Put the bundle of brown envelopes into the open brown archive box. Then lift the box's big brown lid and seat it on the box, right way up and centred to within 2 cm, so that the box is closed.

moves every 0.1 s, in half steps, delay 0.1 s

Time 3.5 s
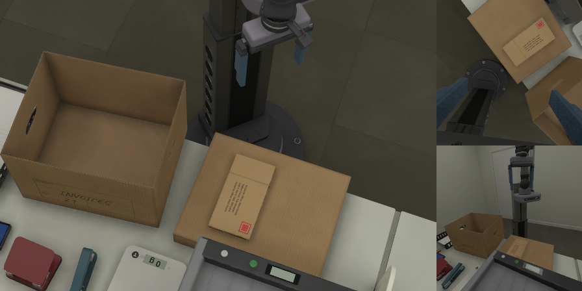C562 R535827473500600500409500458128e542755549

hold
R499516496500504500500
R496540488500510500500
R492568481500516500500
R492586473500522500500
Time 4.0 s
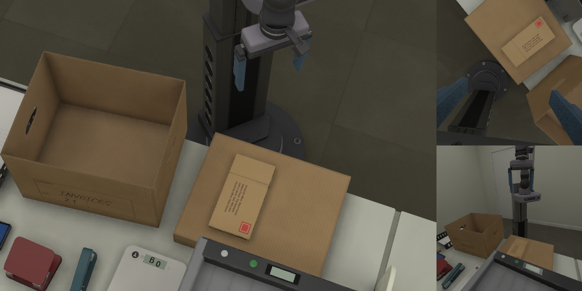C562 R534833472500600500407500463128e542756547

R491598472500526500500
R489600470500526500500
R489602470498526501500
R491600472498526501500
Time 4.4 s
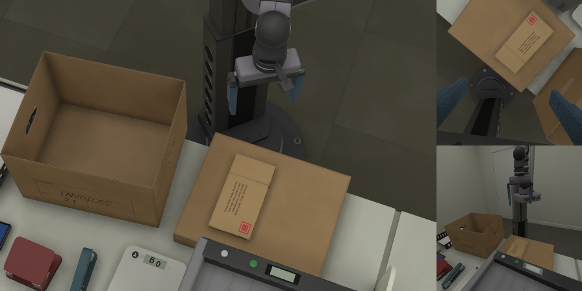C562 R532854466500600501402501481128e541759538

R491600472498526501500
R489600470500526500500
R489600470499526498500
R489602470497526500500
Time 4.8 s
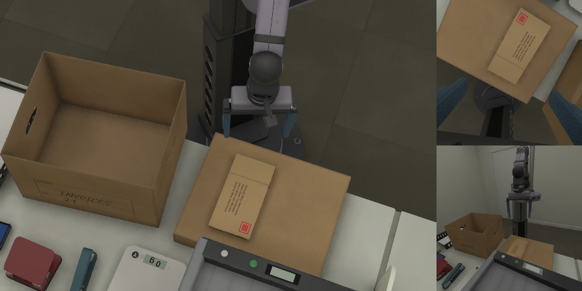C562 R530876459500600501400500501128e539767525

R491600472498526501500
R491600472498526501500
R489600470498526501500
R489596470498524501500
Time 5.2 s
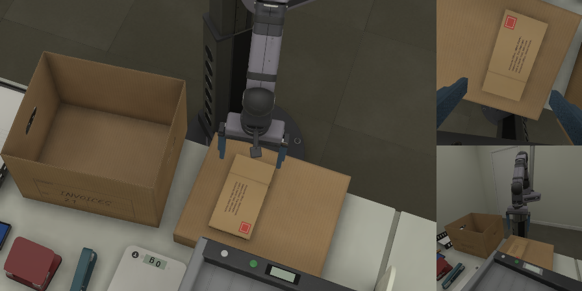C562 R528898453500600501402500521128e536779513

R491580476498520501500
R495558484497514500500
R497534490499508498500
R498512497500504500500
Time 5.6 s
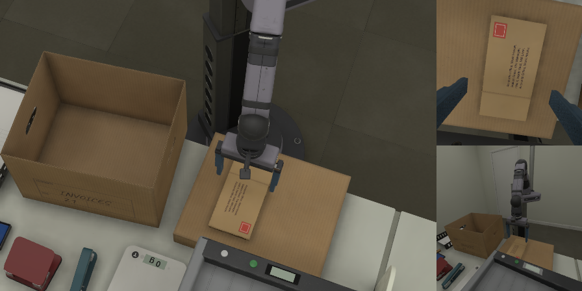C562 R526914448500600500406500534128e535792504

hold
hold
R500504500
R499526498
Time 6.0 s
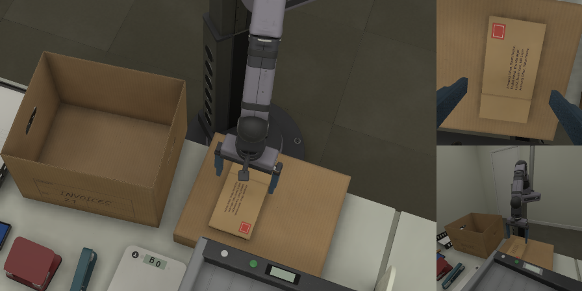C562 R526915448500600500406500535128e534794503

R499550498
R497562500
R496562498
R497554500
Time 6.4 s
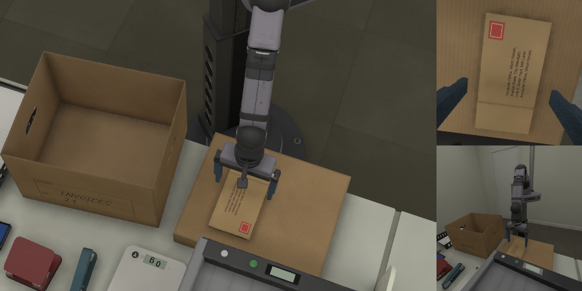C562 R525925448500600501406500535128e534800501

R497546500
R500538500
R500532500
R502520499
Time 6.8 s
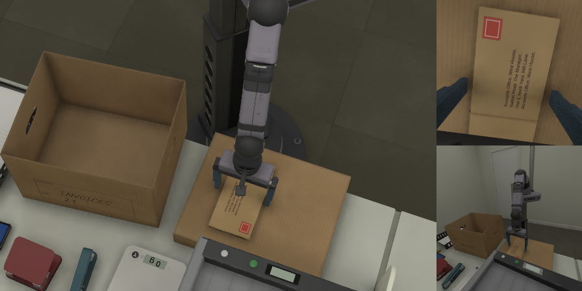C562 R525935447500600501406500535128e533808498

R500508500
hold
hold
R500500500500502500493
hold
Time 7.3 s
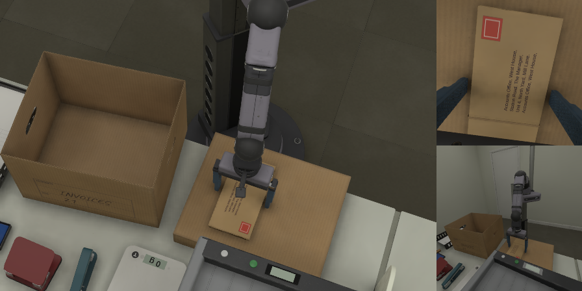C562 R525937447500600500407500535128e533810498

R500500500500500500493
hold
R500500500500500500493
hold
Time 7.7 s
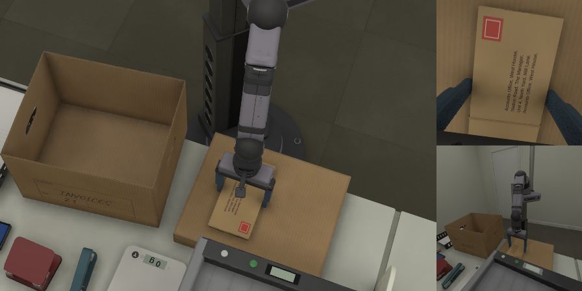C562 R525937447500600500407500536114e533810498

hold
hold
R500500500500500500493
R500500500500500500504
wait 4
R500472500
R500442500
R499414498
R500400500500498500500
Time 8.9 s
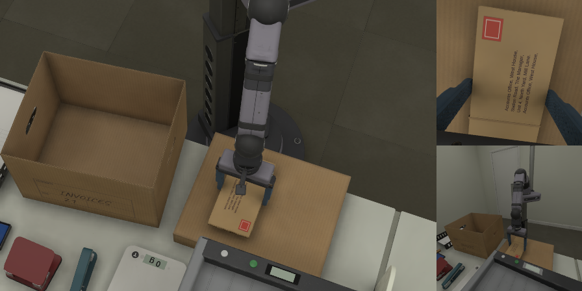C562 R525931447500600500407500536113e533805499

R500392500
R500390500
R498390501502498499500
R494392502
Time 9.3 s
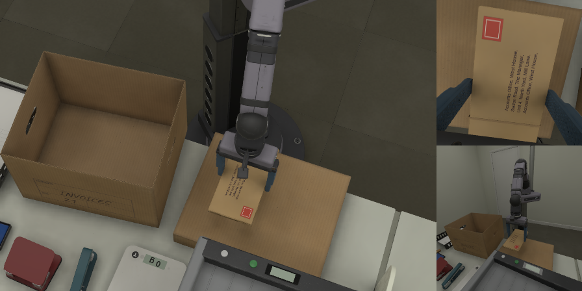C562 R525908447500600500406500535113e534790506

R482396506
R469400512501498502500
R446414519501496502500
R427430527
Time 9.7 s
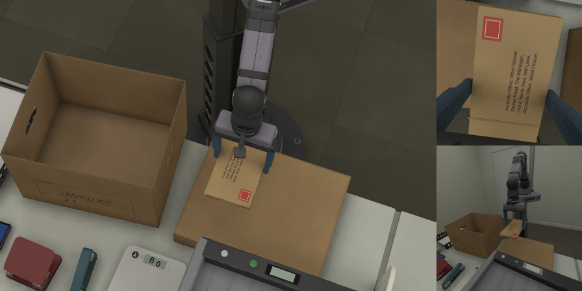C562 R521885449500600500406500534113e534778514

R414452532502496499500
R404472537
R399488539500498500500
R399496539501496502500
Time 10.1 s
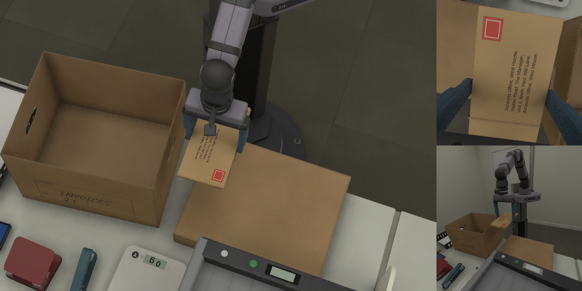C562 R503874456500600500405500531113e527773521

R400500541501496502500
R399500539
R399500539498498501500
R400500541
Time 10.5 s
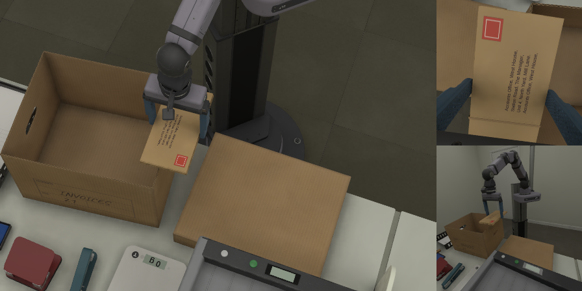C562 R481873465500600500404500529113e517774524

R399500539501498502500
R399502539501496502500
R399510539
R401520540501498502500
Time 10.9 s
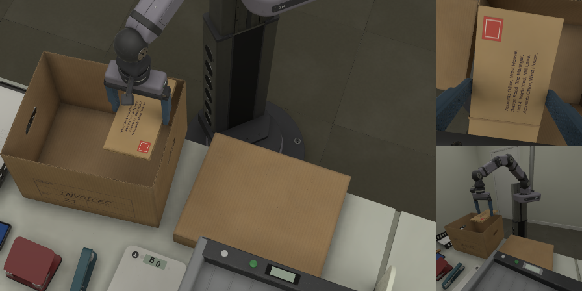C562 R460874473500600500404500527113e507778527

R416546533501498502500
R436572525
R461592515498498501500
R482602506
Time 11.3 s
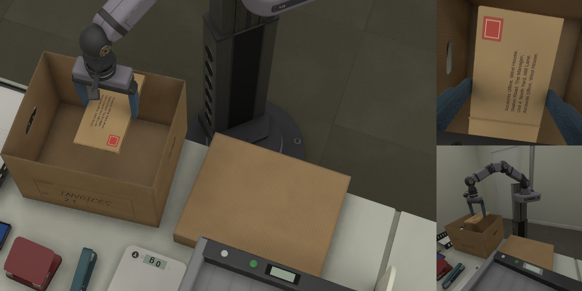C562 R441883481500600501403500525113e496789527

R497608502
R500608500
R503608500
R500606500
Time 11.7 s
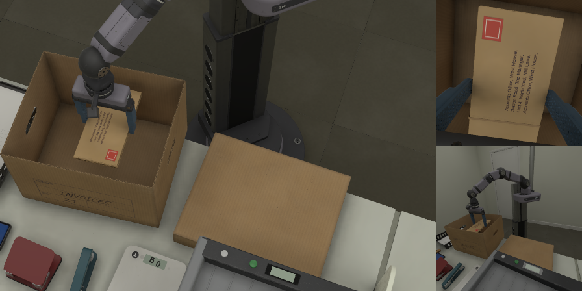C562 R439906482500600501403500525113e491801525

R500608500
R500608500
R500606500
R500596500
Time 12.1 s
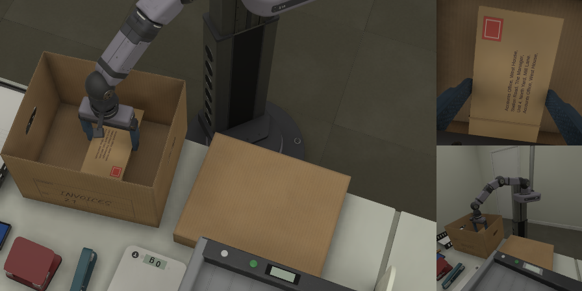C562 R439930482500600501403500525113e487818522

R501574502
R500552500
R500534500
R503524500
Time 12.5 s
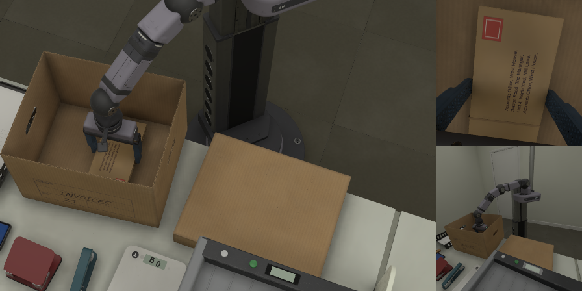C562 R439947482500600500403500525113e487833522

R500512500
hold
R500500500
hold
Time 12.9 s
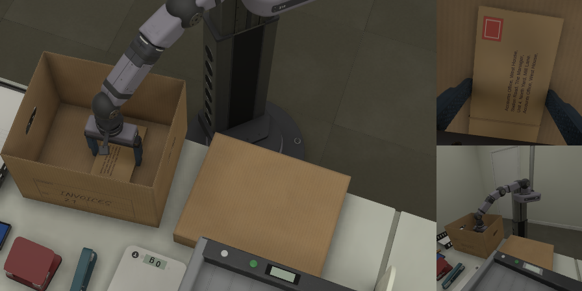C562 R439950482500600500403500525113e488837522

R500502500500500500514
hold
hold
hold
hold
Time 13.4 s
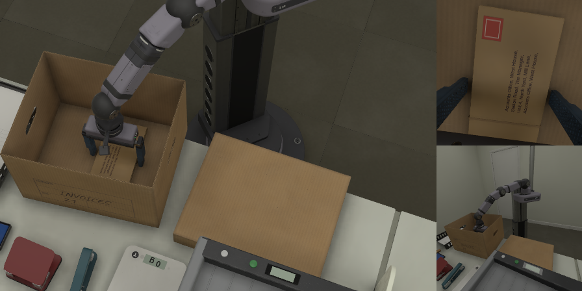C562 R439950482500600500403500525127e488837522

hold
R500472500
R499444498
R499416498
R501402502
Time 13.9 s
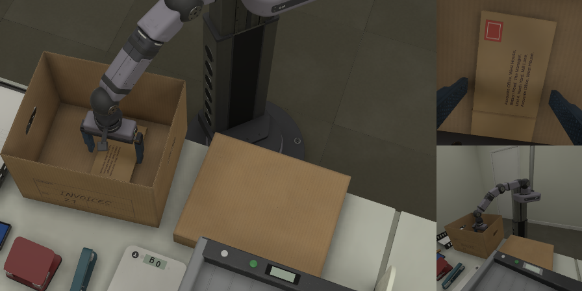C562 R439943482499600500403499525127e487831522

R499390498
R500392500
R500392500
R500394500
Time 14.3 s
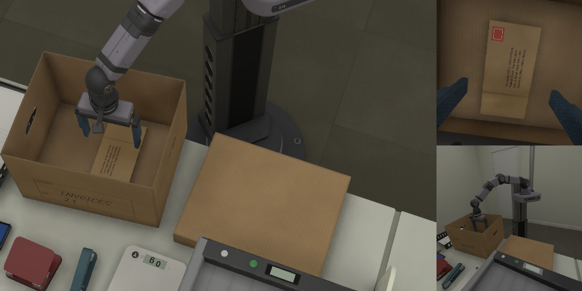C562 R439919482499600500403499525127e488811523

R500394500
R500392500
R503392498
R511396494501498502500
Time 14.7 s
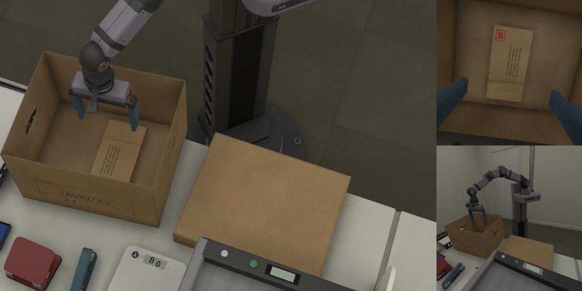C562 R439896482499600500403499525127e492796526

R532408485499496508500
R554422475498492517500
R575444466496490521500
R587464462496490524500
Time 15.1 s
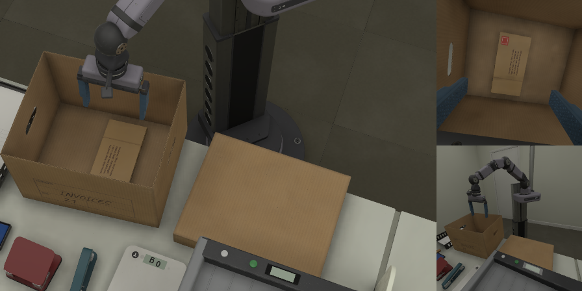C562 R447877478490600498403491521127e502781529

R592478461495488527500
R593484463495488527500
R598490466494486525500
R598494469494486525500
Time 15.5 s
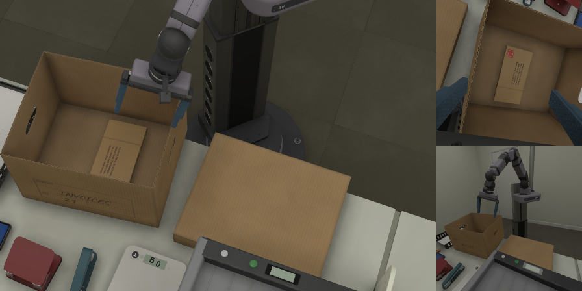C562 R468872470471595493405472513127e519768531

R597498472494488528500
R600498475494488528500
R601498476494488528500
R601498479494488528500
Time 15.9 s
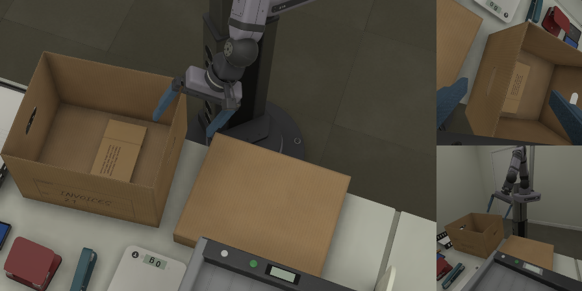C562 R489872464453587486412453505127e534763532

R599500480494486528500
R599500483494486528500
R600500485494488528500
R601500486494488528500
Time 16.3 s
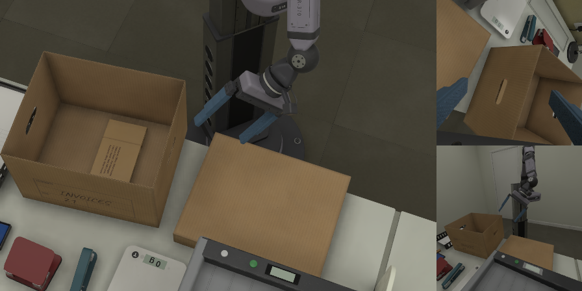C562 R511871460437574477424435499127e548764529

R603500488494488528500
R604500490494486528500
R603502492494486528500
R603504495494488528500
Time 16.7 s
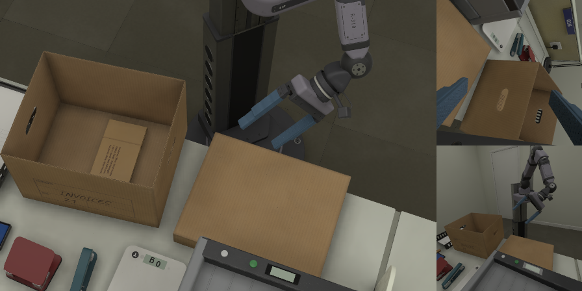C562 R533871457425557467440420496127e564771524

R604504500494488528500
R604504502494488528500
R603506505494488528500
R603510508495488527500
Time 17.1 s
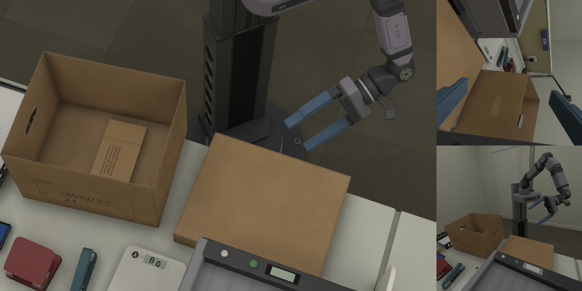C562 R556872457418539458459409496127e582783522

R604514512495486527500
R601518515494488525500
R599524519496488524500
R596528521495488522500
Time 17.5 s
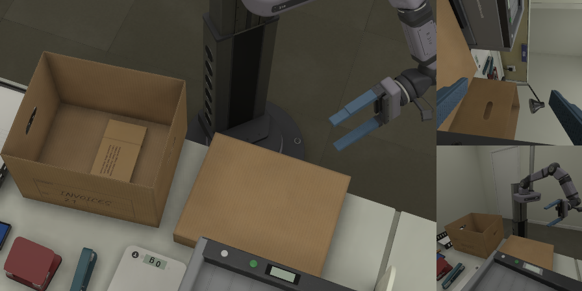C562 R579875460416521450478402496127e598800525

R593532524495488522500
R587534523495490522500
R568526518496492518500
R546518513499494511500
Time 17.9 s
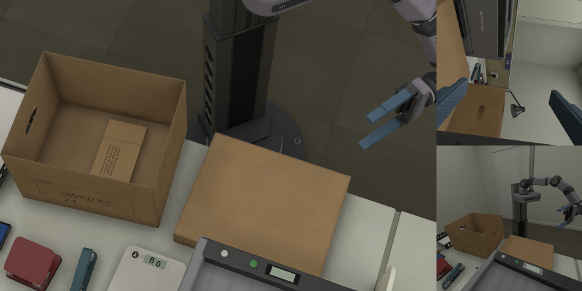C562 R598882465418505443495400498127e609823532

R524508504498496504500
R507504499
hold
hold
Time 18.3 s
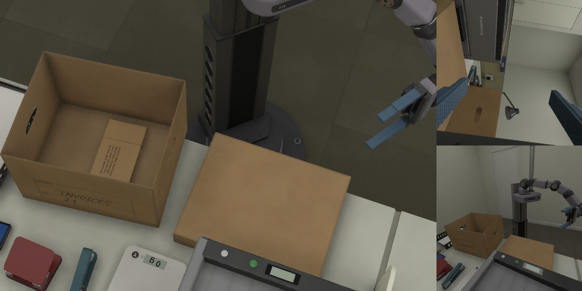C562 R603884466419502441499400499127e610833535

hold
R500504500
R500512500e500512500
R500524500e500522500
R500534500e500532500
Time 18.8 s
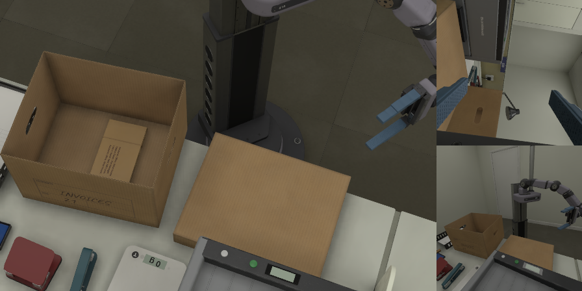C562 R603885466419502441498400499127e610834535

R500540500e500538500
R500546500e500548500
R500552500e498554501
R500544500e500546500
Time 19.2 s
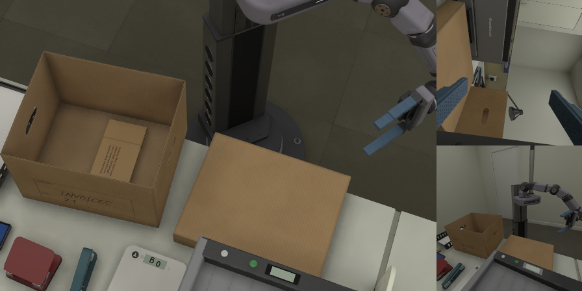C562 R603894466419502441498400499127e610843535

R500538500e500538500
R500536500e500534500
R500540500e500538500
R500542500e500542500
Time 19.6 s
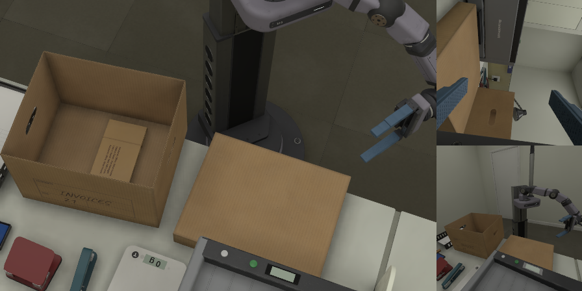C562 R603903466419502441498400499127e610852535

R500540500e500540500
R500536500e500536500
R500538500e500536500
R500540500e500540500
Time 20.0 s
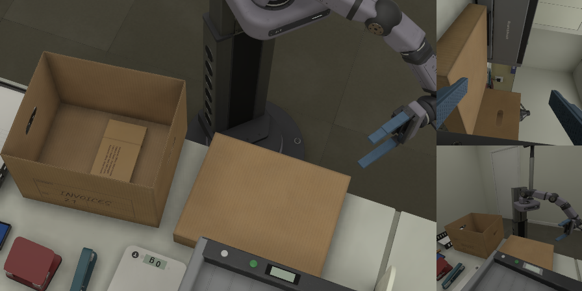C562 R603912466419502441498400499127e610861535

R500538500e500538500
R500534500e500534500
R500534500e500534500
R500534500e500532500
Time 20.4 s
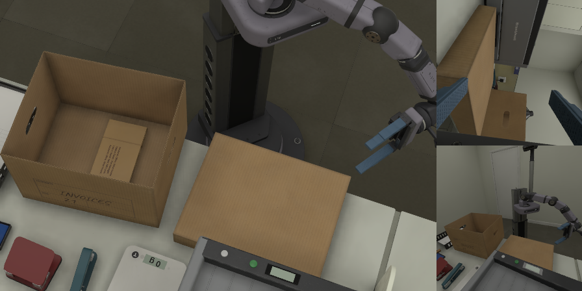C562 R603920466419502441498400499127e610869535

R500540500e500540500
R500538500e500538500
R500536500e500534500
R500540500e500540500
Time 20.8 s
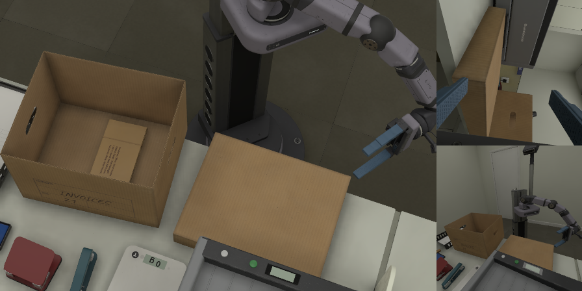C562 R603928466419502441498400499127e610877535

R500540500e500540500
R500536500e500536500
R500534500e500534500
R500536500e500536500
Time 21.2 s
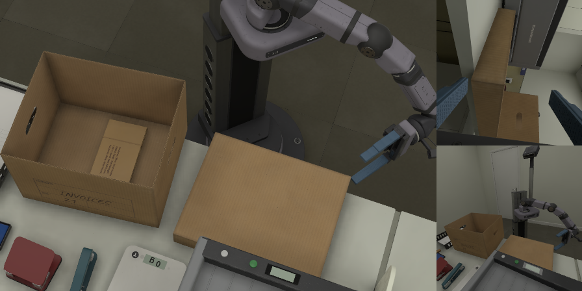C562 R603936466419502441498400499127e610885535

R500534500e500534497
R500528500e502526499
R500520500
hold
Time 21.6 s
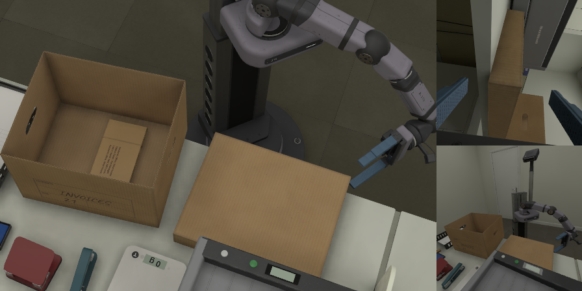C562 R603943466419502441498400499127e610892535

hold
hold
hold
R484504490500500500460
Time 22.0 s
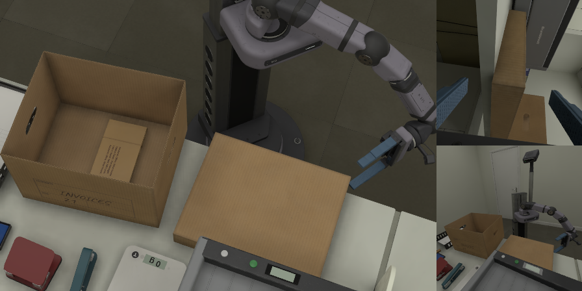C562 R603944466419502441498400499127e610893535

R470506481502498499460
R468504479502498499460
R478502485500500500474
R488502491
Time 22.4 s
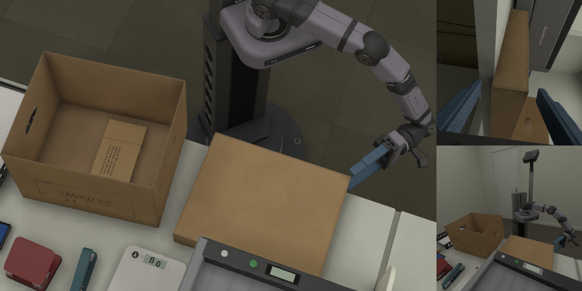C562 R597945463420502441498400499073e609890532

hold
hold
hold
R500500500500500500460
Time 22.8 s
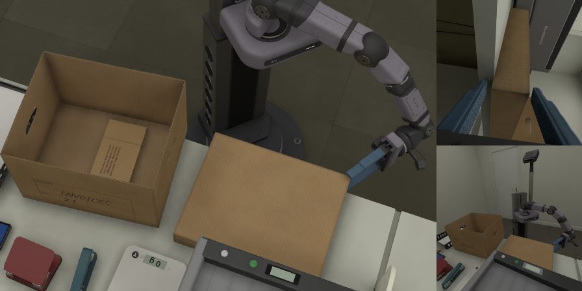C562 R596945462419502441498400499070e608890531

R500500500500500500460
R500504500502500499490
R500504500502500499490
R500504500500500500490
hold
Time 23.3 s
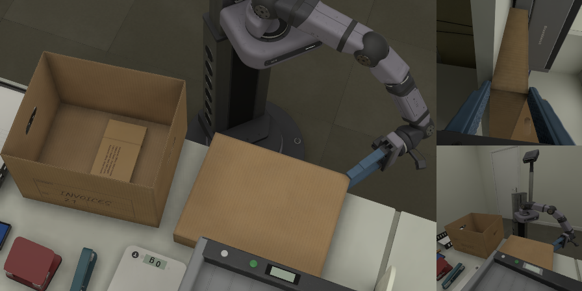C562 R596945462419502441498400499058e608889531

R496502508502498499500
R491500525502494499500
R485498540502490499500
R483498546502490499500
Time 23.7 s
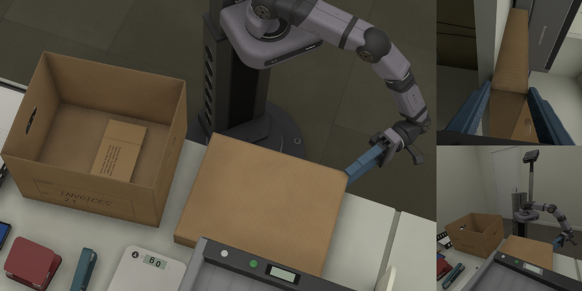C562 R595945465422502438498400499058e609886532

R480500546500490500500
R479502547500490500500
R481502543500492500500
R483502536500494500500
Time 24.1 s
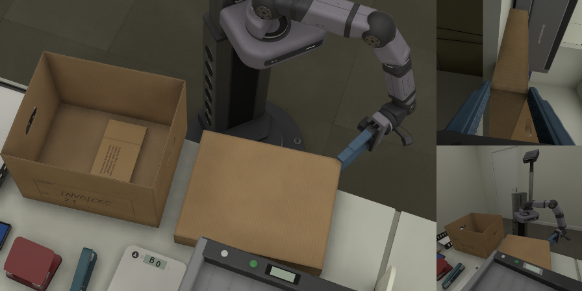C562 R591945475428502431498400499058e611877538

R486502524500496500500
R493502511
hold
hold
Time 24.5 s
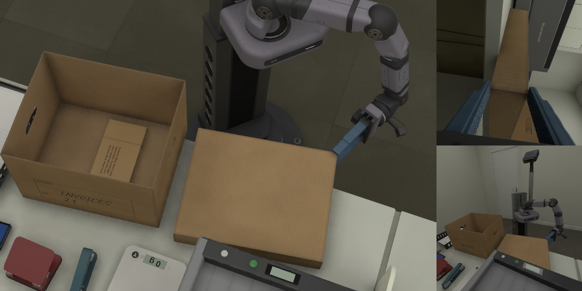C562 R589945479430502428499400499058e612874541

R500502500502500499512
hold
hold
R500500500
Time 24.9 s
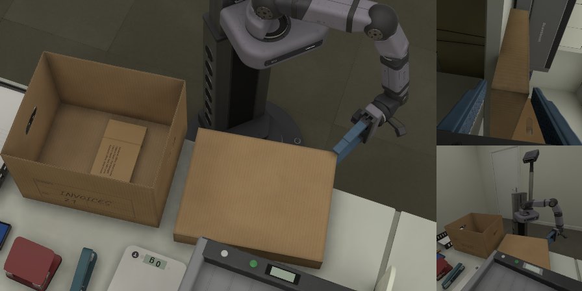C562 R589945479430502429498400499070e612874541

R500500500500506500500
R500500500500512500500
R500500497500520500500
R500500497500528500500
R500502497500530500500
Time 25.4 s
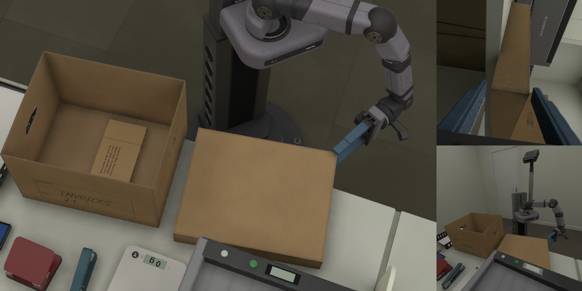C562 R589945479424502435498400499070e612876540

R500500497500530500500
R500498500498526501500
R500500500498518501500
R502500499500510500500
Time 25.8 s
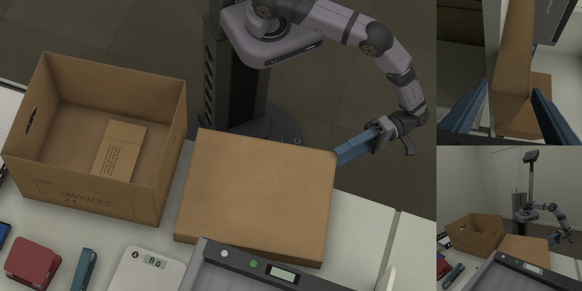C562 R589945479412502453498400499070e610884535

hold
hold
hold
R500500500
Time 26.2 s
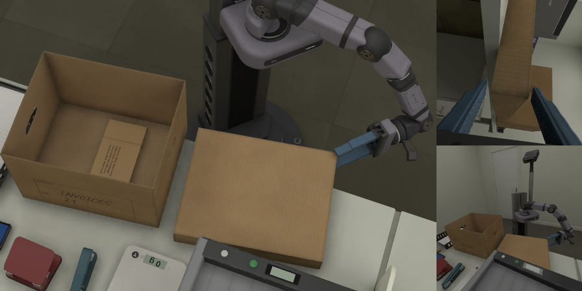C562 R589945479410502457498400499070e610887534

hold
R501498502
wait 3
R503500500
hold
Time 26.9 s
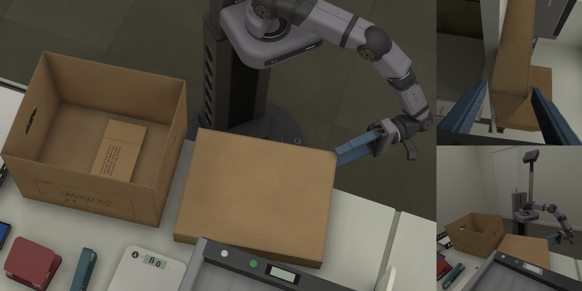C562 R589945479410502457498400499070e610886534

hold
hold
R500500500500500500460
R500500500500500500460
R500500500500500500460
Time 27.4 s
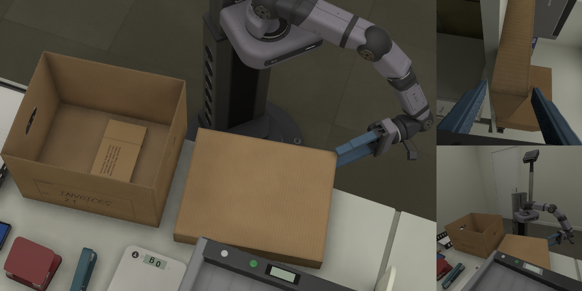C562 R590945479410502457498400499063e610887534

R500500500500500500490
R500500500500500500490
R500500500500500500490
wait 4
R500498500
R500492500
R500484500e500484500
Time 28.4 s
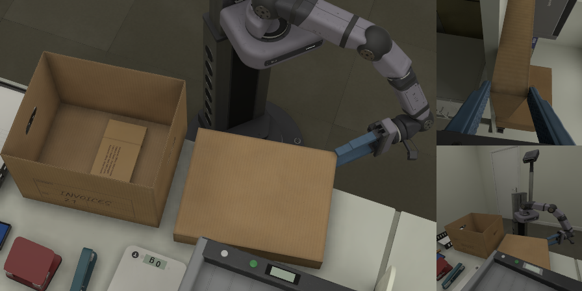C562 R589945479410503457498400499058e610886534

R500474500e501478502
R500466500e500472500
R500458500498500504500e500466500
R500450500e500458500
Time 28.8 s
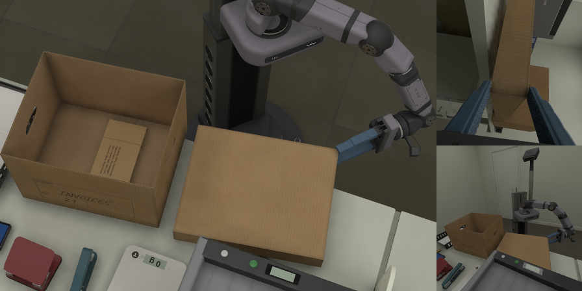C562 R590938479410503457497400499058e610881534

R498448501e500454500
R500452500e500454500
R500454500e500458500
R500454500e500456500
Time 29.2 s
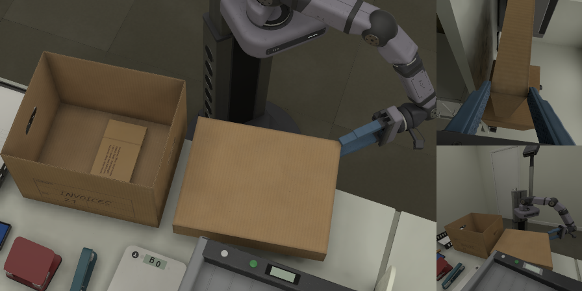C562 R590928479410503457497400499058e610870534

R500454500e500456500
R500452500e500456500
R500452500e500456500
R498454501e500456500
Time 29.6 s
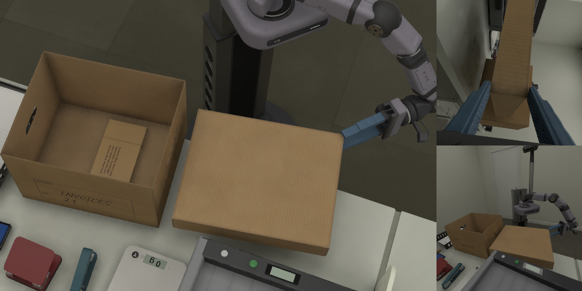C562 R590917479410503457498400499058e610860534

R498454501e500458500
R500454500e500458500
R500454500e500458500
R500454500e500458500
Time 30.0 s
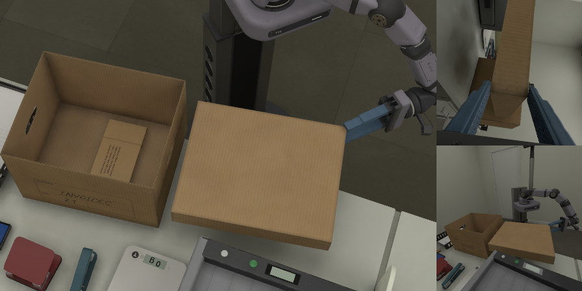C562 R590907479410503457497400499058e610850534

R500454500e500456500
R500454500e500458500
R500454500498500504500e500458500
R500454500e500458500
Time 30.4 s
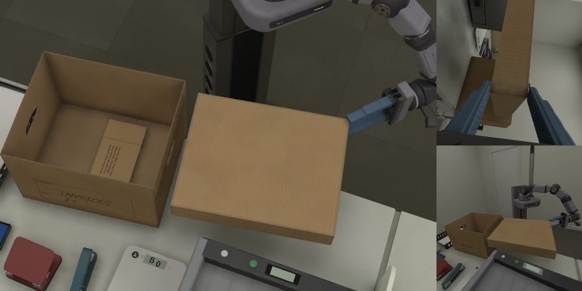C562 R590897479410503457498400499058e610840534

R501452502e500454500
R501454502e500454500
R500456500e500456500
R500454500e500454500
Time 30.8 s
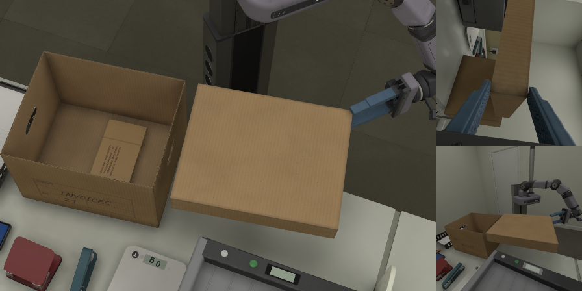C562 R590887479410502457498400499058e610831534

R500454500e500452500
R500458500e500458500
R500462500e500462500
R500466500e500466500
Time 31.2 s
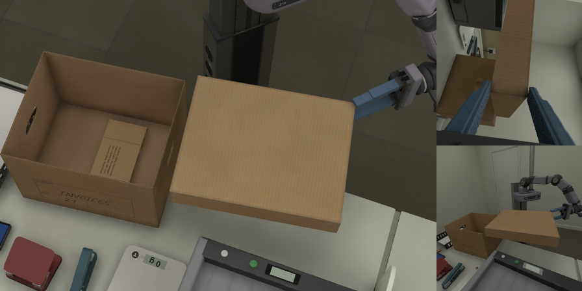C562 R590878479410502457498400499058e610821534

R500474500e499474498
R500482500e500484500
R500490500
hold
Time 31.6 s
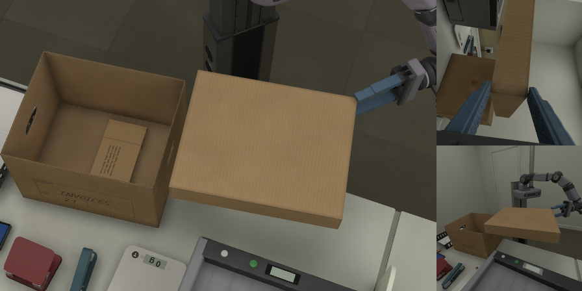C562 R590873479410502457498400499058e610815534

hold
hold
hold
R484484505
R463474508
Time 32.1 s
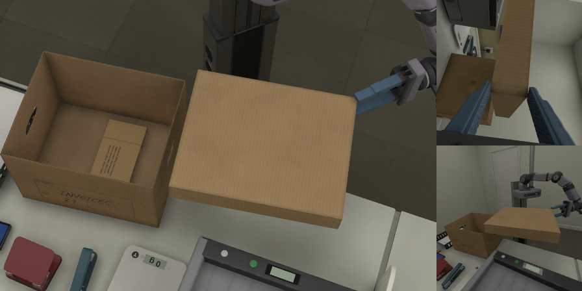C562 R590873479410502457498400499058e610816534

R436482515
R413496522
R405500524
R403502526498504501500
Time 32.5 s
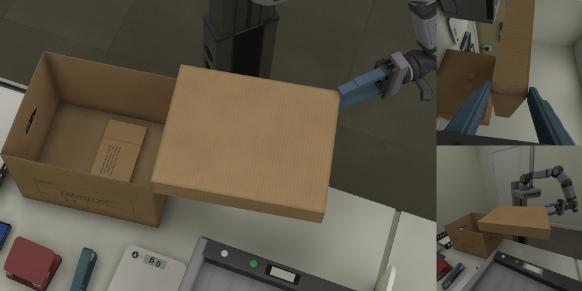C562 R577870482410502456498400499058e608804533

R403504526
R403504526500504503500
R403502526
R403502526
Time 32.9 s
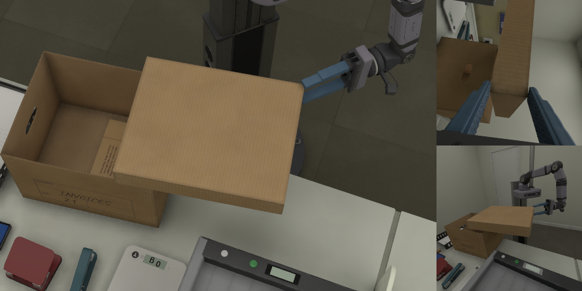C562 R556871488410502457498400500058e604797529

R405502524
R403504526500502503500
R403504526500504503500
R405504524
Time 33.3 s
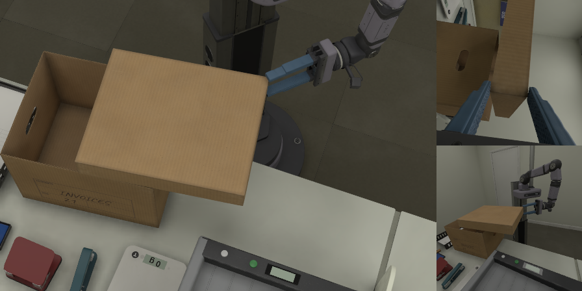C562 R535872493409502458498400500058e599796523

R403504526
R405502524
R403502526498502501500
R406502526
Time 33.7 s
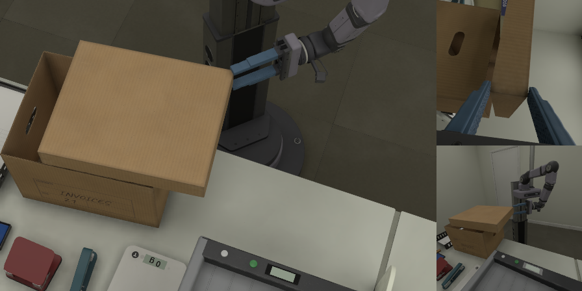C562 R513873498409501459499400500058e590799513

R407504525500502503500
R412504524
R428504519498502501500
R450502514
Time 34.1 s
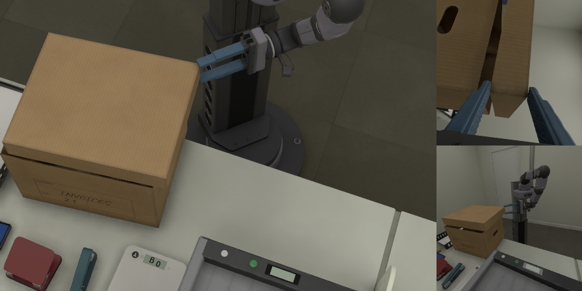C562 R493874504408501460499400500058e570806500

R476500509
hold
R502498499
hold
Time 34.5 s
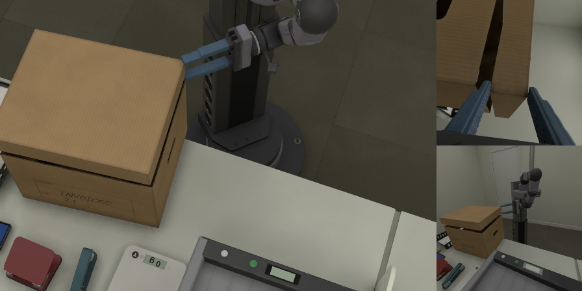C562 R486875506408501460499400500058e559809497

hold
R499502496501500502500
R498504494502498499500
R497504492503498498500
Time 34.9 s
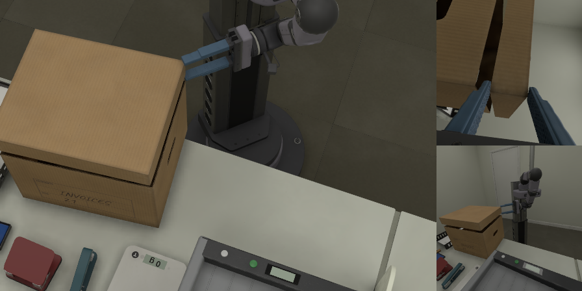C562 R486875505408502460499400499058e559808497

R495504494503498498500
R498502497502500499500
R503498500502500499500
R507498502
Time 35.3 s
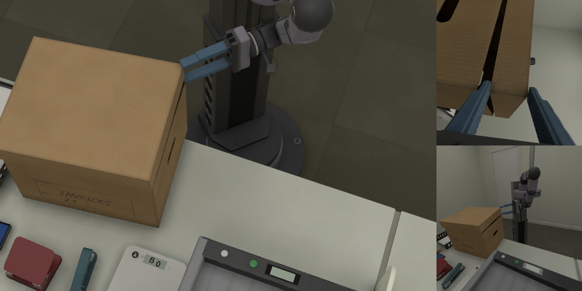C562 R485876504409506459495400497058e557806497

R508500504
R509502505
R509500505
R508502507498500504500
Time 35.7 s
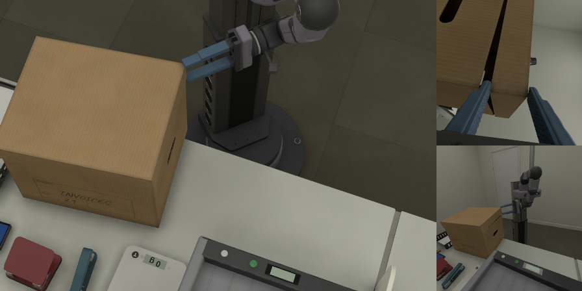C562 R487876505409507459495400496058e560806497

R507504505
R505506503498500504500
R504508502
R503510500497500502500
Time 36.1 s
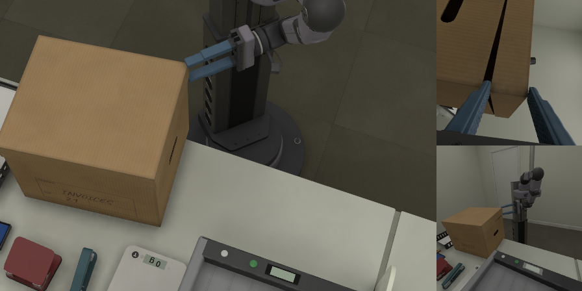C562 R488877506409505459496400497058e563808498

R501510502497500502500
R501508502
R501508502500500503500
R503510500500500503500
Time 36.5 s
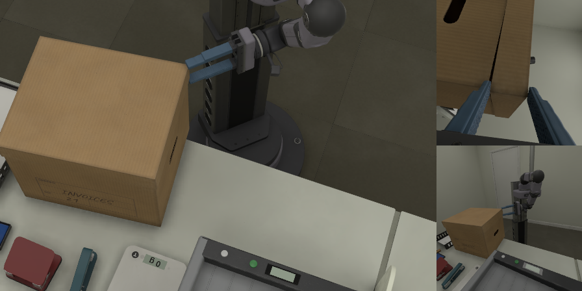C562 R489879506409503459497400498058e564812498

R503510500
R501510502498500501500
R501510502
R500510500
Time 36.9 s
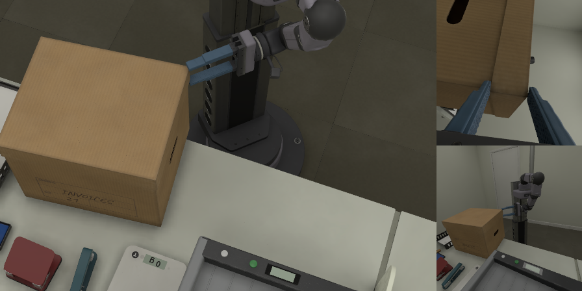C562 R489882506409502459499400499058e565816498

R500512500
R500510500500500503500
R500510500
R500510500
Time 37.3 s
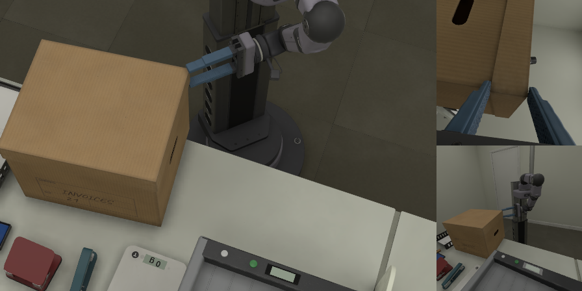C562 R489884506409502459498400499058e565818498

R501510502
R500510500
R500510500
R500510500498500501500
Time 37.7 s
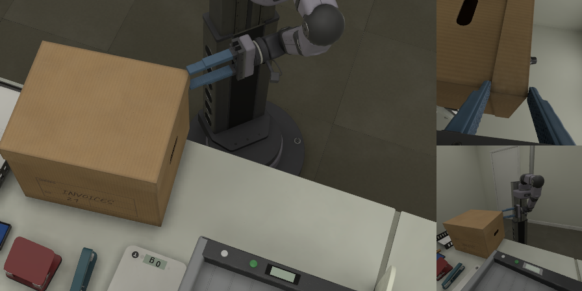C562 R489887506409502459499400499058e565821498

R500510500
R500510500
R500510500
R501510502498500504500
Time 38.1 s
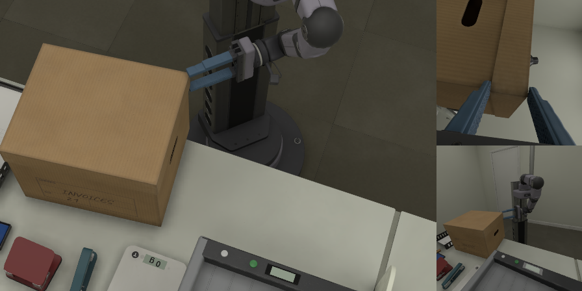C562 R489889506409502459499400499058e564823498

R501510502
R500510500
R498508501500500500500
R498510501
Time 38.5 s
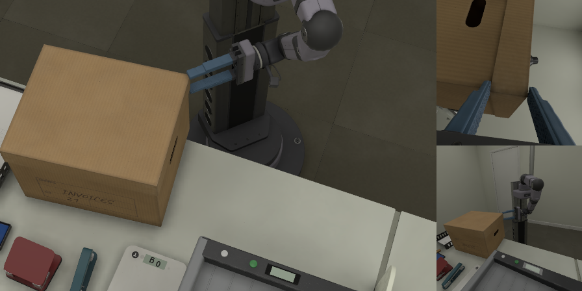C562 R489892506409500459500400500058e565826499

R500510500
R500510500
R500510500
hold
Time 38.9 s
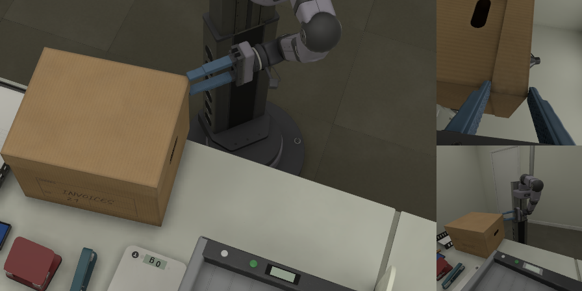C562 R489894506409501459499400500058e564828499

hold
hold
R500502500500500500514
hold
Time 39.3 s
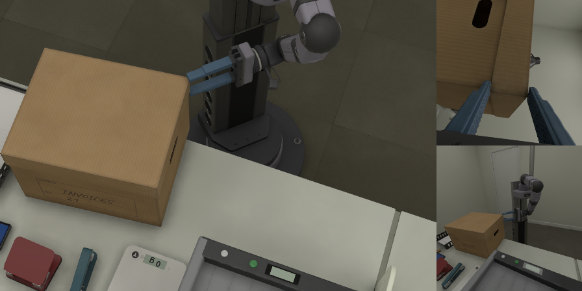C562 R489894506409501459499400500058e564829499

hold
hold
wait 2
R519498508500500500540
R539498517500500500540
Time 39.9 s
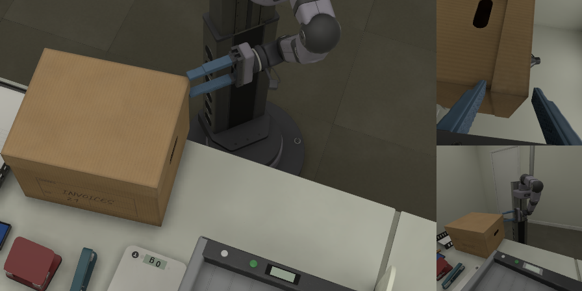C562 R489895506409500459499400500072e564829499

R558498525500500500536
R564500529
R553500525
R536500517
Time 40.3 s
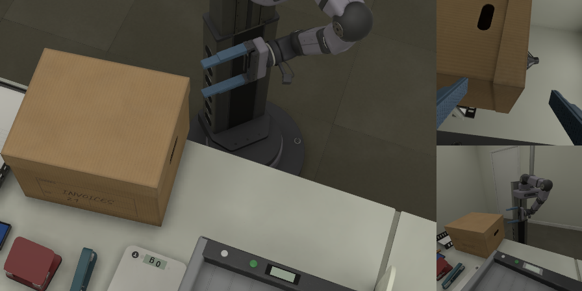C562 R500895511409501459499400500128e586829509

R516500508
hold
R500500500
hold
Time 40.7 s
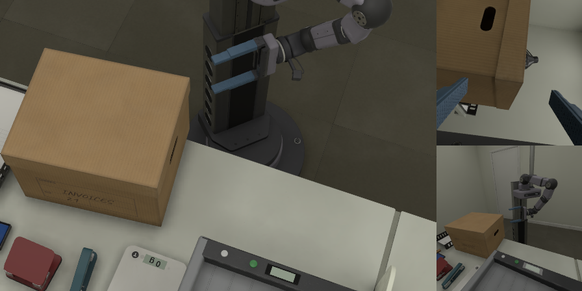C562 R505895513409501459499400500128e595828516

hold
hold
hold
hold
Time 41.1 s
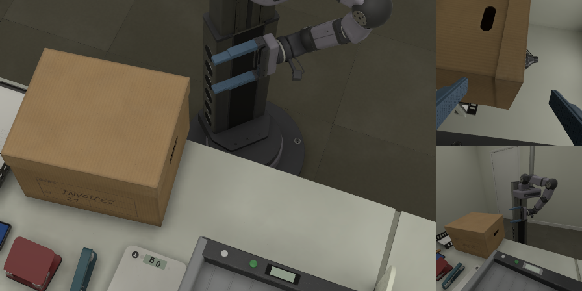C562 R505895513409501459499400500128e595828516

hold
hold
hold
hold
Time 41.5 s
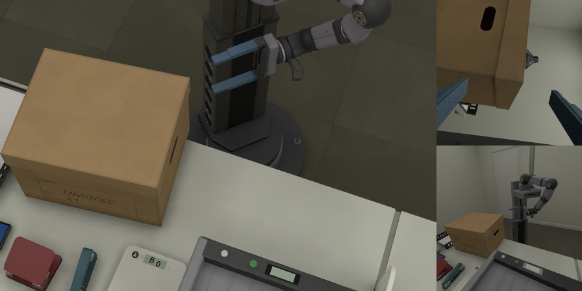C562 R505895513409501459499400500128e595828516

hold
hold
hold
hold
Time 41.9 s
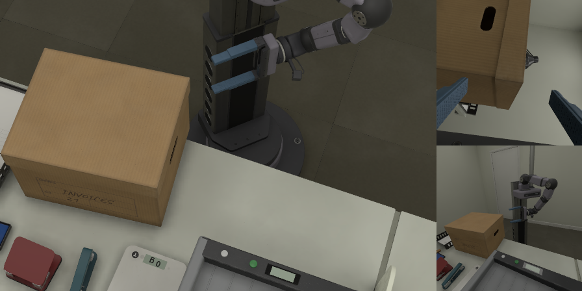C562 R505895513409501459499400500128e595828516

done
